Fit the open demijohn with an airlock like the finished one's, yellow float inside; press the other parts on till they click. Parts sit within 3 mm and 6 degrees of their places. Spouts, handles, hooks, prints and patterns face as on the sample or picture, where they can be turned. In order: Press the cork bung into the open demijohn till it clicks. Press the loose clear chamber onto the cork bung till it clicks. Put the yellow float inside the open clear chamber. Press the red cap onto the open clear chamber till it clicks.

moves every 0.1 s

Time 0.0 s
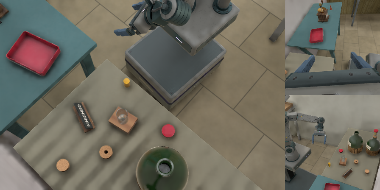C570 R487732403434567533549505587110e541671467

R500500500500500500463
R501502497500499502500
R503506492500498504500
R505513482499497509500
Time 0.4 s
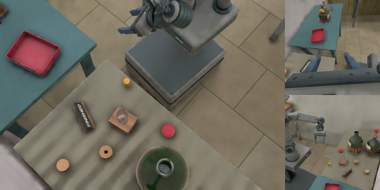C570 R488733401431565532547507588073e541671466

R507520471499495514500
R505524461500493517500
R502524455502492517500
R497522451504491516500
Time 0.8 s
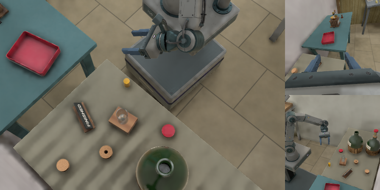C570 R489743385415546525536516592073e540674451

R492520448506489515500
R487517446507489513500
R482515446508489510500
R479515447509488508500
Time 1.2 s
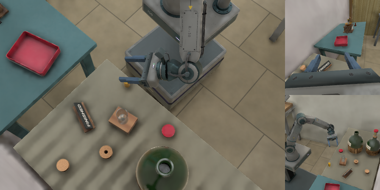C570 R484750362406529515519511598073e539683429

R478516448509488506500
R477518449509488503500
R476521449509488501500
R476524452509487498500
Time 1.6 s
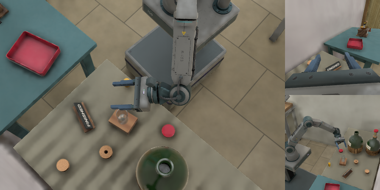C570 R475758341403524503503498600073e536694414

R477529453508487496500
R479534456506487493500
R482540458505487490500
R486545463504487487500
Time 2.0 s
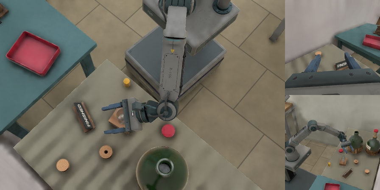C570 R467773323407535488484490598073e530704404

R490549467503488485500
R494551472502489483500
R499552476500490482500
R502549481499491483500
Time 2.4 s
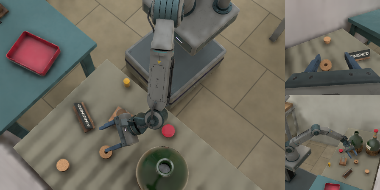C570 R466794312420555477468494595073e522714399

R505544486499492484500
R506534490500494488500
R504522495500496492500
R503511497500498496500
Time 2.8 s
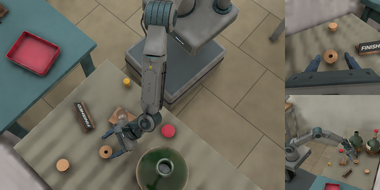C570 R468807308431566471460499592073e516719397

R501504499
R500501500
hold
hold
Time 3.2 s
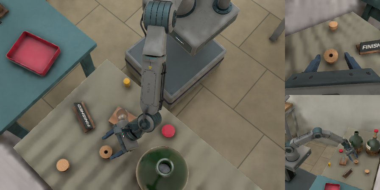C570 R468808308431567471460499592073e516720397

hold
R498503497
R496506495
R494510494
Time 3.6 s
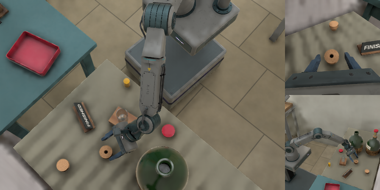C570 R467809307431567471461499592073e515721396

R493510495
R494510496
R496508497499500499500
R498506499
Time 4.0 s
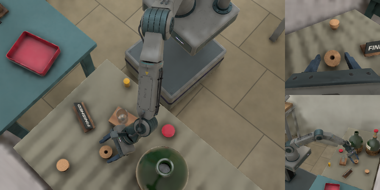C570 R464813305432567471461500592073e514725395

R498503500
R499501500
hold
R500500500500500500466
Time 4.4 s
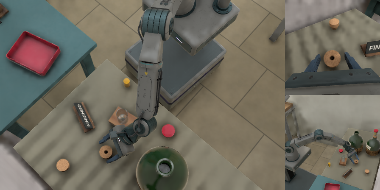C570 R464814305432567471461500592070e514726394

hold
hold
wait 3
R500492500500499500500
R501482500
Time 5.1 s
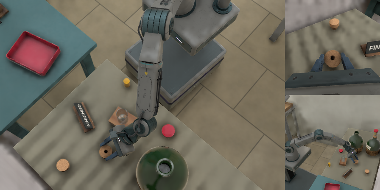C570 R464813305432567470460500592050e514725395

R506469499500495500500
R512461499501490500500e498471518
R519452498501486500500
R524449498500485500500
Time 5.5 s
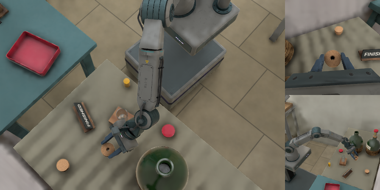C570 R469798304436567463449500586050e514714402

R530450498500485500500
R533452498500485499500
R535453499500486499500
R536454499500487500500
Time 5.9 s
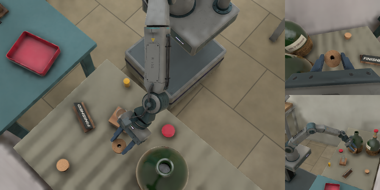C570 R482777304446567450432500573050e517700412

R539456499500487500500
R540458498499487500500
R541458498499487499500
R542459498500487499500
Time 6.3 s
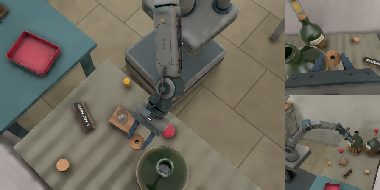C570 R499760303456567440420500559050e520692421

R542460496500486500500
R543462493500485500500
R540468488500486500500
R535476486500487500500
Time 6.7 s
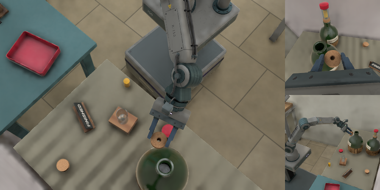C570 R516744301469567433409500542050e522688425

R526486487500490500500
R516493491500494499500
R507497495
R502500498499499500500
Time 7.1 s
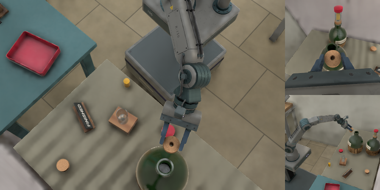C570 R524740297476567430406500533050e522690423

hold
hold
R497500492
R494501483
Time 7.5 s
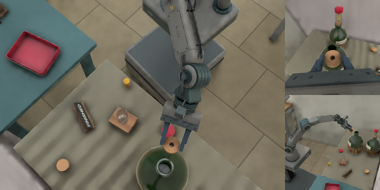C570 R524740296476567429405500533050e522690422

R492502475
R492502473
R493502475500500500500
R494503480
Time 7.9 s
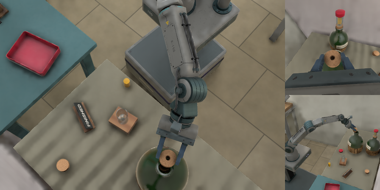C570 R520741285476567430406500533050e520698413

R497505487
R498507493
R499509497
R499509499
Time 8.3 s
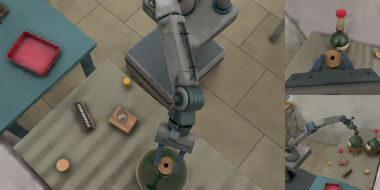C570 R519744281476567430406500533050e520702409

R500510500
R500511500
R500515499501500500500
R500515499
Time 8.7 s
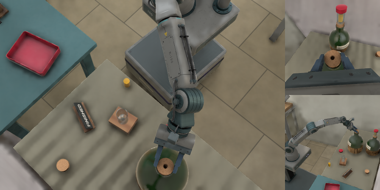C570 R519748281476567430406500533050e520703409

R500517498502500499500
R499523497504500499500
R499528497506500499500
R498532496
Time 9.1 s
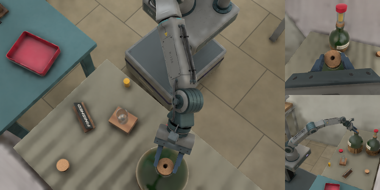C570 R519749281476567430406500533050e520703408

R498533496506500498500
hold
hold
R499521496504500499500
R500511497501500500500e496502500
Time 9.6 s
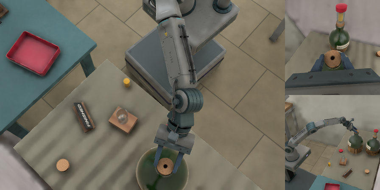C570 R519749281476567430406500533050e520703408

R500504498
R500499499
R500498499
R500498499500500500500
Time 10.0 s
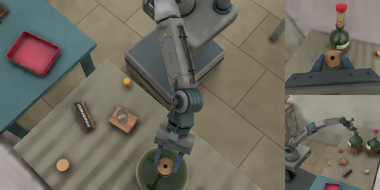C570 R519749281476567430406500533050e519703409

hold
hold
R500500500500500500500
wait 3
R500500500500500500514
hold
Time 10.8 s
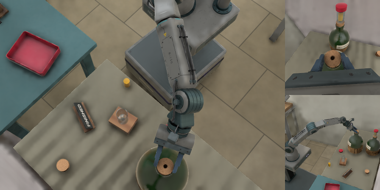C570 R519749281476567430406500533052e519703409

hold
hold
R500500501
R501495504
R503490509500500500503
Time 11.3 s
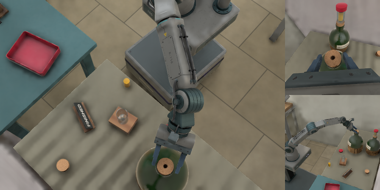C570 R519749282476567430406500533064e519702409

R504487520499501500500
R504488530499502500500
R499496540499504500500
R493507547499507500500
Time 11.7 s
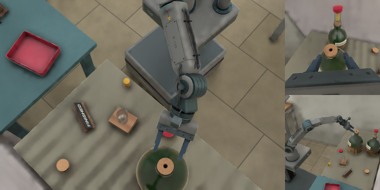C570 R521744293474566430407500536067e521692420

R488519549500509501500
R485525547500509501500
R482531543500509501500
R480533540500509501500
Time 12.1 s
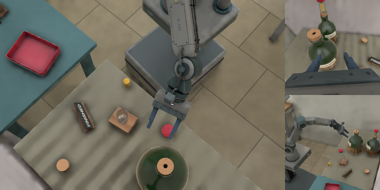C570 R515754312464565433412500547067e526683432

R480534538500508500500
R479535537500507500500
R478536538500507500500
R479537537500506500500
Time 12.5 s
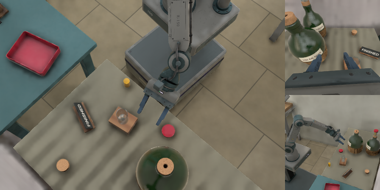C570 R506769328457564437417500556067e529680437

R479537536501505500500e492501502
R479538535501504500500
R477539532500504500500
R477541527500503500500
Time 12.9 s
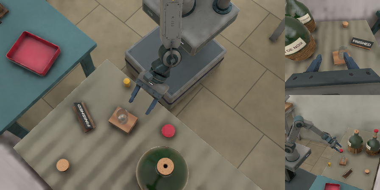C570 R497784342453565440421499561067e524681436

R478539517500502499500
R480535508500502499500
R484525502
R489516499
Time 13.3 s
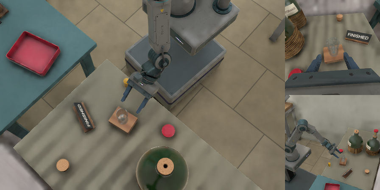C570 R489799347452565441422500563067e515687430

R494507499
hold
hold
hold
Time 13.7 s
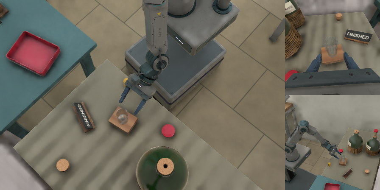C570 R488801347452565441422500563067e513689429

R498503496
R494507491
R491511487
R490512486
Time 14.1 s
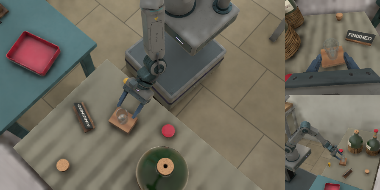C570 R485804343452565441422500563067e511691426

R490511487
R491509488
R492508491
R494506493
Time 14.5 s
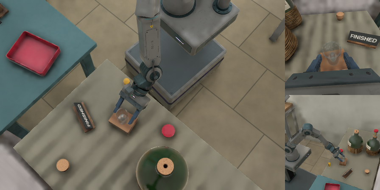C570 R481808338452565441422500563067e508696422

R496504495
R498502497
hold
hold
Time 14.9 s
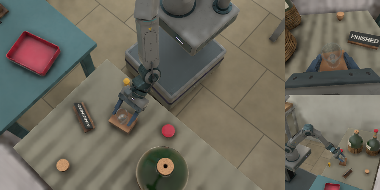C570 R481808337452565441422500563067e507697420

R500500500500500500466
hold
hold
hold
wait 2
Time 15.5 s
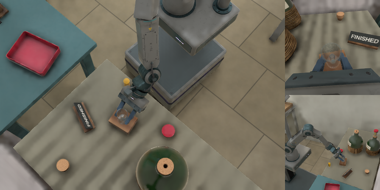C570 R481808337452565441422500563043e507697420

R500492500
R500485500
R500477500
R501472498
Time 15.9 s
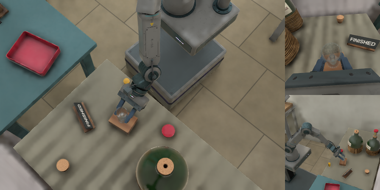C570 R481802337452565441422500563043e510694423

R505464493499499501500
R511458487
R515455481499498501500
R518454477499497501500
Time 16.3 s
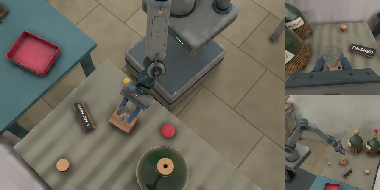C570 R485785331453564439421500561043e519687429

R519454475498497501500
R520454474498497501500
R521456473499497501500
R521456472499497501500
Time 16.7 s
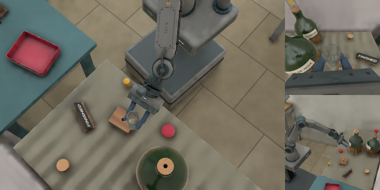C570 R494766320455562436418500558043e526684432

R521457472499496501500
R521457471499496501500
R520458471500496501500
R520458470500495500500
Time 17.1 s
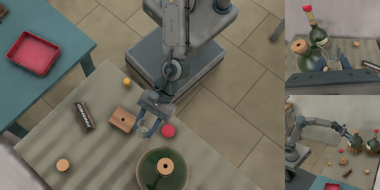C570 R503748308458561433415499553043e527684431

R520458469500495500500
R520459467500494500500
R522464464501492500500
R521470463502490499500
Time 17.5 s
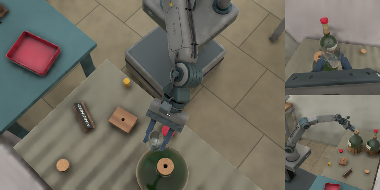C570 R511732294464562430411499545043e525689424

R521482463502489498500
R519494466501490498500
R515501475501493499500
R510502485500496500500
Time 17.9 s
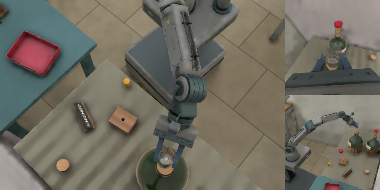C570 R518730282474565429406500534043e523699411

R504501494
R501501498
hold
hold
R500504500
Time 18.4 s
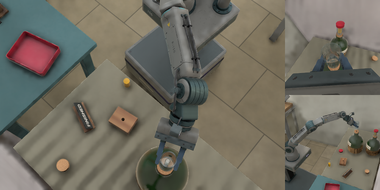C570 R519730281475565428406500533043e524700410

R500509500
R500511500
R500510500
R500509501
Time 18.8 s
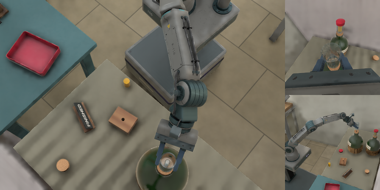C570 R519734281475565428406500533043e523700410

R500510501
R499511500
R500513500
R500515500501500500500
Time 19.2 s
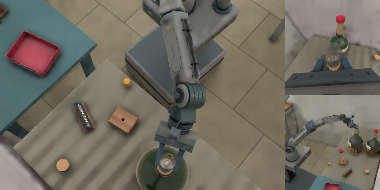C570 R519739281475565428406500533043e523700410

R500515500502500499500
R499516499502500499500
R499519498503500499500
R499524497505500499500
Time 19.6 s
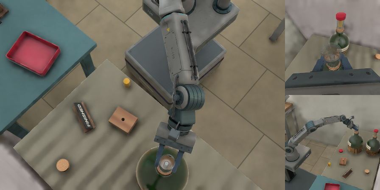C570 R519741281475565428406500533043e523701409

R498528497
R498529497
hold
hold
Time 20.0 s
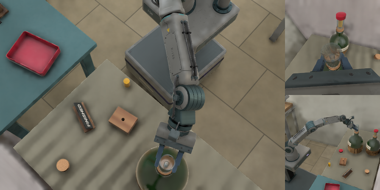C570 R519742281475565428405500533043e523701409

R499518498503500499500
R499509499501500500500
R500503500500500500500
R500499500
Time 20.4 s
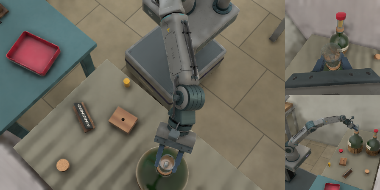C570 R519742281475565428405500533043e523701410

R500498501
hold
hold
R500498501500500500514
hold
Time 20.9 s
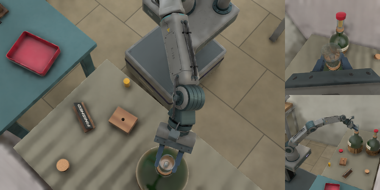C570 R519742281475565428405500533052e523701410

hold
hold
R501500504
R504497511e497492509
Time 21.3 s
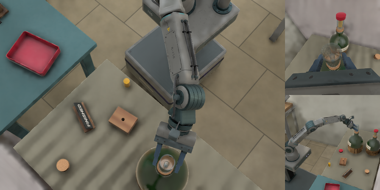C570 R519741281475565428405500533057e523700410

R506495520500501500500
R508494527
R506498535500504500500
R501506544500510500500
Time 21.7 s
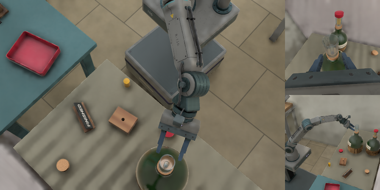C570 R522739292473565429406500535057e524692420

R494516549500514500491
R490522550501514500500
R485527548501514500500
R483531547501514500500
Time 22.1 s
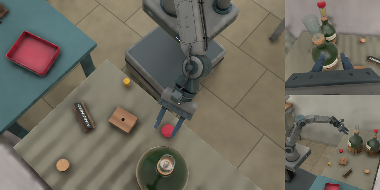C570 R518748312460565435415500552048e531682432

R483533545500513500500
R481534544500512500500
R481534542501512500500
R480535542501512500500
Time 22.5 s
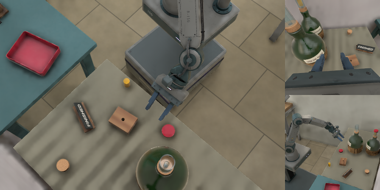C570 R511762330449565443425500566048e534679438

R481536541500511500500
R480536542500511500500
R480535542500511500500
R480535542501511500500
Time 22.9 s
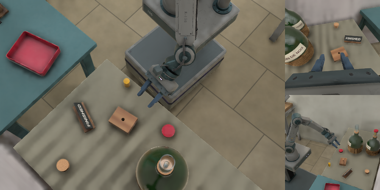C570 R502777347441565451436500577048e534679439

R481535542501511500500
R481535542500511500500
R482535543500511500500
R481535543500510500500
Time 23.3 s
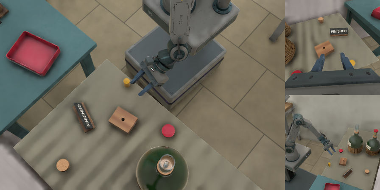C570 R495791365434565461449500586048e532680436

R483532540500509500500
R485529535500507500500
R488522527500505500500
R492515518501503500500
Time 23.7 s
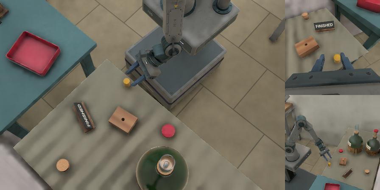C570 R488803379431565468458501591048e528684431

R495508510501502500500
hold
hold
R501500500
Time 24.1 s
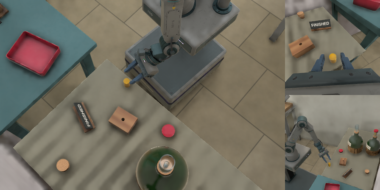C570 R487805382430565469460500591048e527685429

hold
R499502500
R496506499
R494510498
R494513497
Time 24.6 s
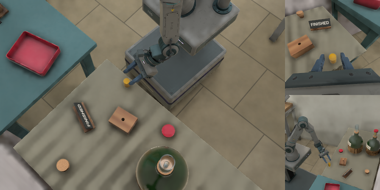C570 R486807381430565469460500591048e525686427

R494511497
R494509498
R496506499
R497505499
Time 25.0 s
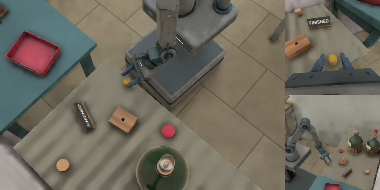C570 R484811380430565469460500591048e523689423

hold
hold
hold
R500500500500501500475
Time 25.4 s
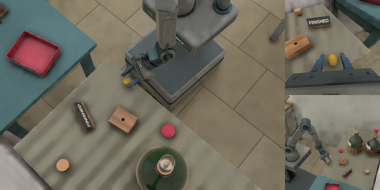C570 R483812380430565469460500591048e522690423

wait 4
R500500500500500500496
hold
hold
R500492500
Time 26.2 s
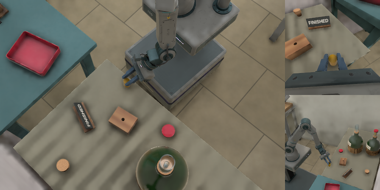C570 R483812380430565470460500592026e523690423

R501483499
R503470493500498500500
R505461484500497500500
R507454475500496500500
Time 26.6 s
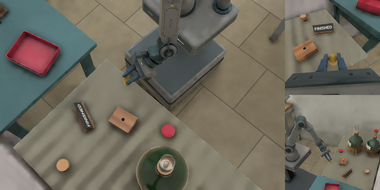C570 R485799376431565468458500591026e527683432

R509452470500496499500
R510453466500495499500
R511454465500494500500
R512455463500494500500
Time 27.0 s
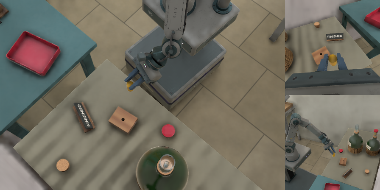C570 R489779362434565463451500587026e533678442

R512456462500494500500
R512457461500493500500
R513458461500493500500
R514458460500493500500
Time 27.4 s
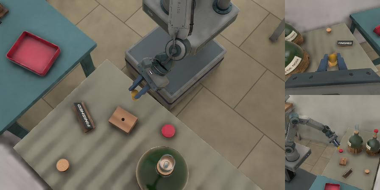C570 R495761346438566458444500583026e534677445

R515460459500492500500
R515460459500491500500
R515460459500491500500
R514460459500491500500
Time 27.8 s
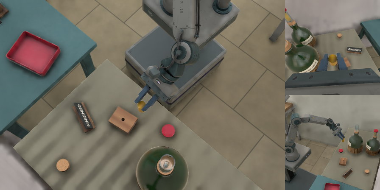C570 R501745329443566451434499575026e533678441

R515460459500490500500
R515460459500489500500
R515460459500488500500
R515460458499487500500
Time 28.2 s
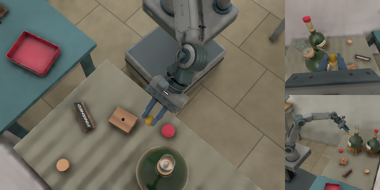C570 R507728312452567443423499564026e531682434

R516461457499485500500
R517464455499483500500
R517470452498482500500
R517482453498483500500
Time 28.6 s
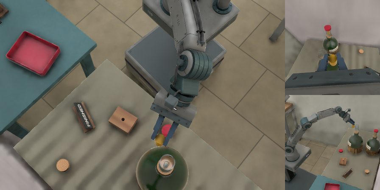C570 R514714293467566433410500544026e527690420

R516493458498486500500
R513501469498491501500
R508503481498495501500
R504501492
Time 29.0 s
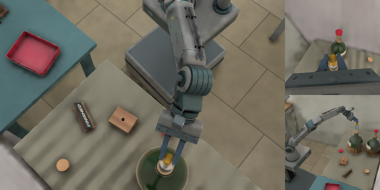C570 R519715282475565428406500533026e528701408

R501500498500499500500
hold
hold
R499504500
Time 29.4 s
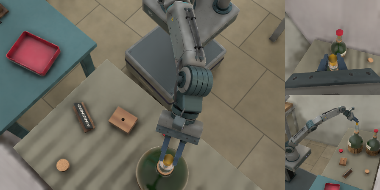C570 R519715281475565428406500533026e528702408

R499508500
R500511500
R500512501
R500512501
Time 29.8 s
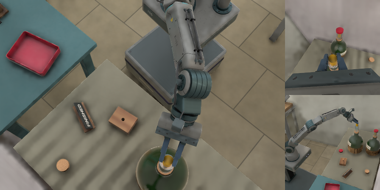C570 R519719281475565428406500533026e527701409

R499512501
R500512500
R500511500
R500509500
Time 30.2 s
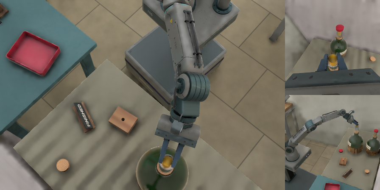C570 R519724281475565428406500533026e526700410

R500506501
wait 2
R500500500
hold
R500500500500500500514
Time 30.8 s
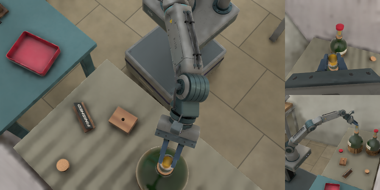C570 R519725281475565428406500533026e526699410

hold
hold
hold
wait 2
R502496507
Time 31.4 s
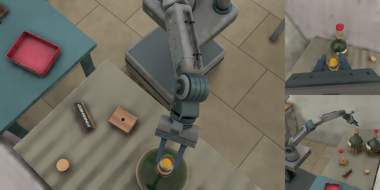C570 R519725281475565428406500533040e526699410

R505493514500500499536
R509496526500498499500
R513507533500495500500
R514523538500492500500
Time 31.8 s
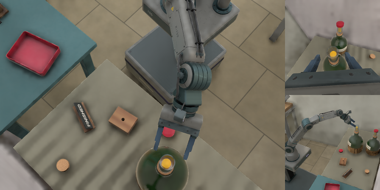C570 R522725290478565427405500530076e526691420

R513536537501491500500
R509546533501490500500
R508550528501489500500
R505553524501489500500
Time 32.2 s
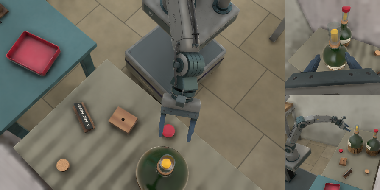C570 R527742304488565425401500516076e524683433

R503554521501489500500
R502556519501489500500
R500556518500489500500
R500556517500489500500
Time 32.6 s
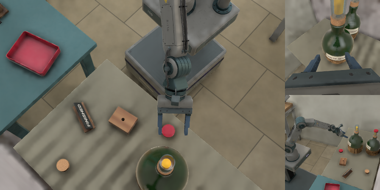C570 R528765312499565424400499500076e523684433

R500556517500489500500
R500555518500489500500
R500555520500489500500
R499553522500490500500
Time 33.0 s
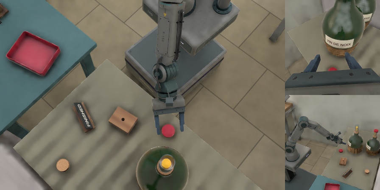C570 R528788320512565425401500484076e527687425

R499552522500490500500
R500547521500490500500
R500541519500491499500
R500529514500493499500
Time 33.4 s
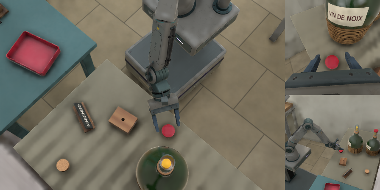C570 R527808328522565427404500471076e525695415

R500518509500496500500
R500508504500498500500
hold
hold
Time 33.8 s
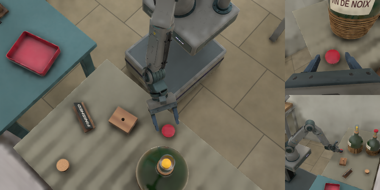C570 R527813330525565428406500467076e523698413

hold
R502504498
R503508495
R504512493
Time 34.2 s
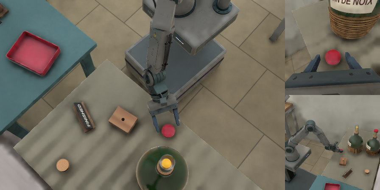C570 R528815329525565428406500467076e523699411

R503512493
R502510495
R502508496
R502505497
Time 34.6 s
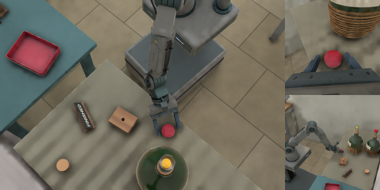C570 R529819327525565428406500467076e524702408

R501504498e506503496
hold
hold
hold
R500499500500500500467
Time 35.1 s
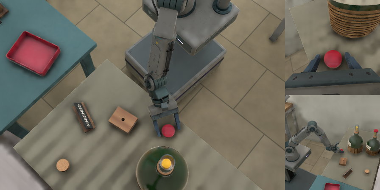C570 R529819327525565428406500467076e525703407

hold
R500500500
hold
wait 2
R500493500
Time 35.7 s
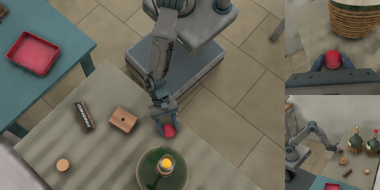C570 R530819327525565428406500467053e525703407

R500484500500501501500
R500470498500504501500
R499460495500508501500
R498451490500512501500
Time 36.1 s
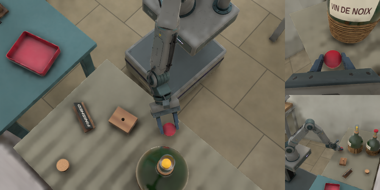C570 R529809326521565427404499472053e528696413

R498447487500514501500
R498446485500515501500
R498446484500515501500
R498446483500514500500
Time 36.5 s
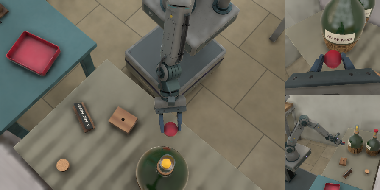C570 R528787320504566425400498493053e535686425

R498446483499513500500
R497446484499512501500
R499446485500511500500
R499445485500510500500e502493511
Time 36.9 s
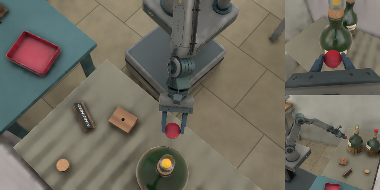C570 R528764313491565425401498510053e537682433

R497446485499510500500
R500446484499509500500
R497447483500508499500
R495448480500507499500
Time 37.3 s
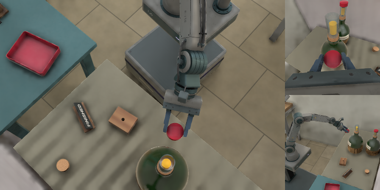C570 R527742307482565426403499523053e538680434

R494450478499507499500
R495457478499506500500
R496464480500504500500
R496476485500503500500
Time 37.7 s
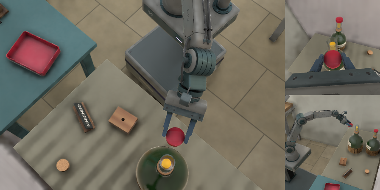C570 R525724298476565428405500531053e537684428

R497485490
R498493496
R499497499
hold
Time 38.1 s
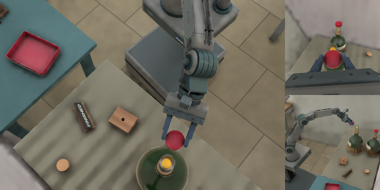C570 R524720296475565428406500533053e537686425

hold
R498501493
R495501485
R492502477
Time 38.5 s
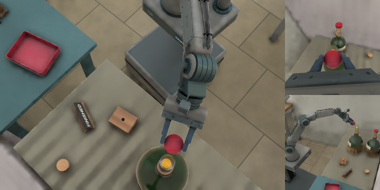C570 R523720291475565428406500533053e536688422

R491502475
R492503477
R493504481
R495505487
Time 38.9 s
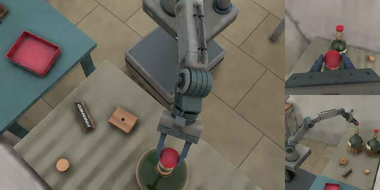C570 R520721283475565428406500533053e535696412

R497508493
R499509497
R499509499
R500509500
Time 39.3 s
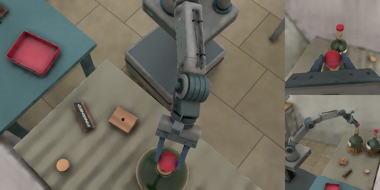C570 R519725281475565428405500533053e534697410

R500510500
R500513500501500499500
R499514498502500499500
R499516498503500499500
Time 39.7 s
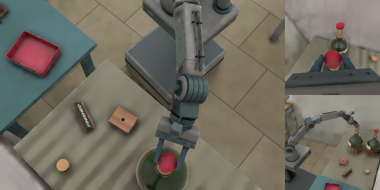C570 R519728281475565428405500533053e534697410

R499522497505501499500
R499527496506501499500
R499530495
R499531495
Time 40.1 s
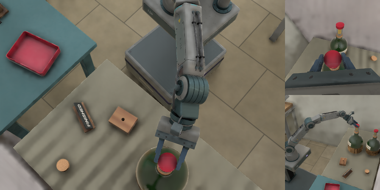C570 R519728281475565428406500533053e534698410

R499531495507500499500
hold
hold
R499521497504500499500
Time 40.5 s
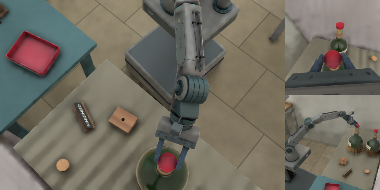C570 R519728281475565428406500533053e534698409

R500511498501500500500
R500504499501500500500
R500500500
R500499500
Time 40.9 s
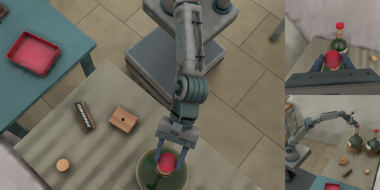C570 R519728281475565428406500533053e534697411

hold
R500498500
hold
hold
R500500500
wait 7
R500500500500500500522
hold
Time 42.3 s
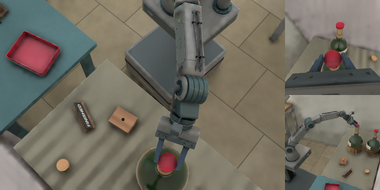C570 R519728281475565428406500533068e534697411

hold
hold
hold
R501497504
R503493508
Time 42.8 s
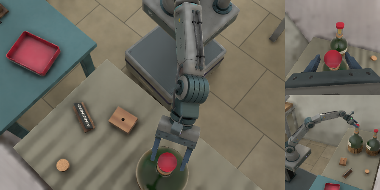C570 R519727282475565428406500533075e534697411

R506485517
R509479527
R510476531
R509477529
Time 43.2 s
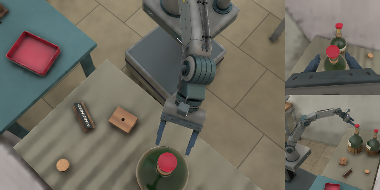C570 R523719293475565428406500533075e536689421

R507484521
R505490514
R503495508
hold
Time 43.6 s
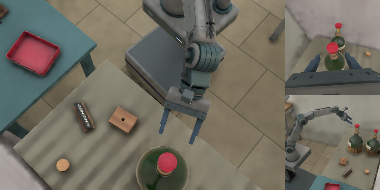C570 R525715298475565428406500533075e537685427

hold
hold
hold
hold
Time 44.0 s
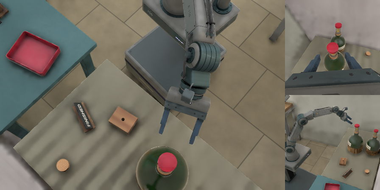C570 R525715298475565428406500533075e537684427

hold
hold
hold
hold
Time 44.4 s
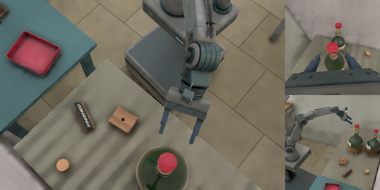C570 R525715298475565428406500533075e537684427

done
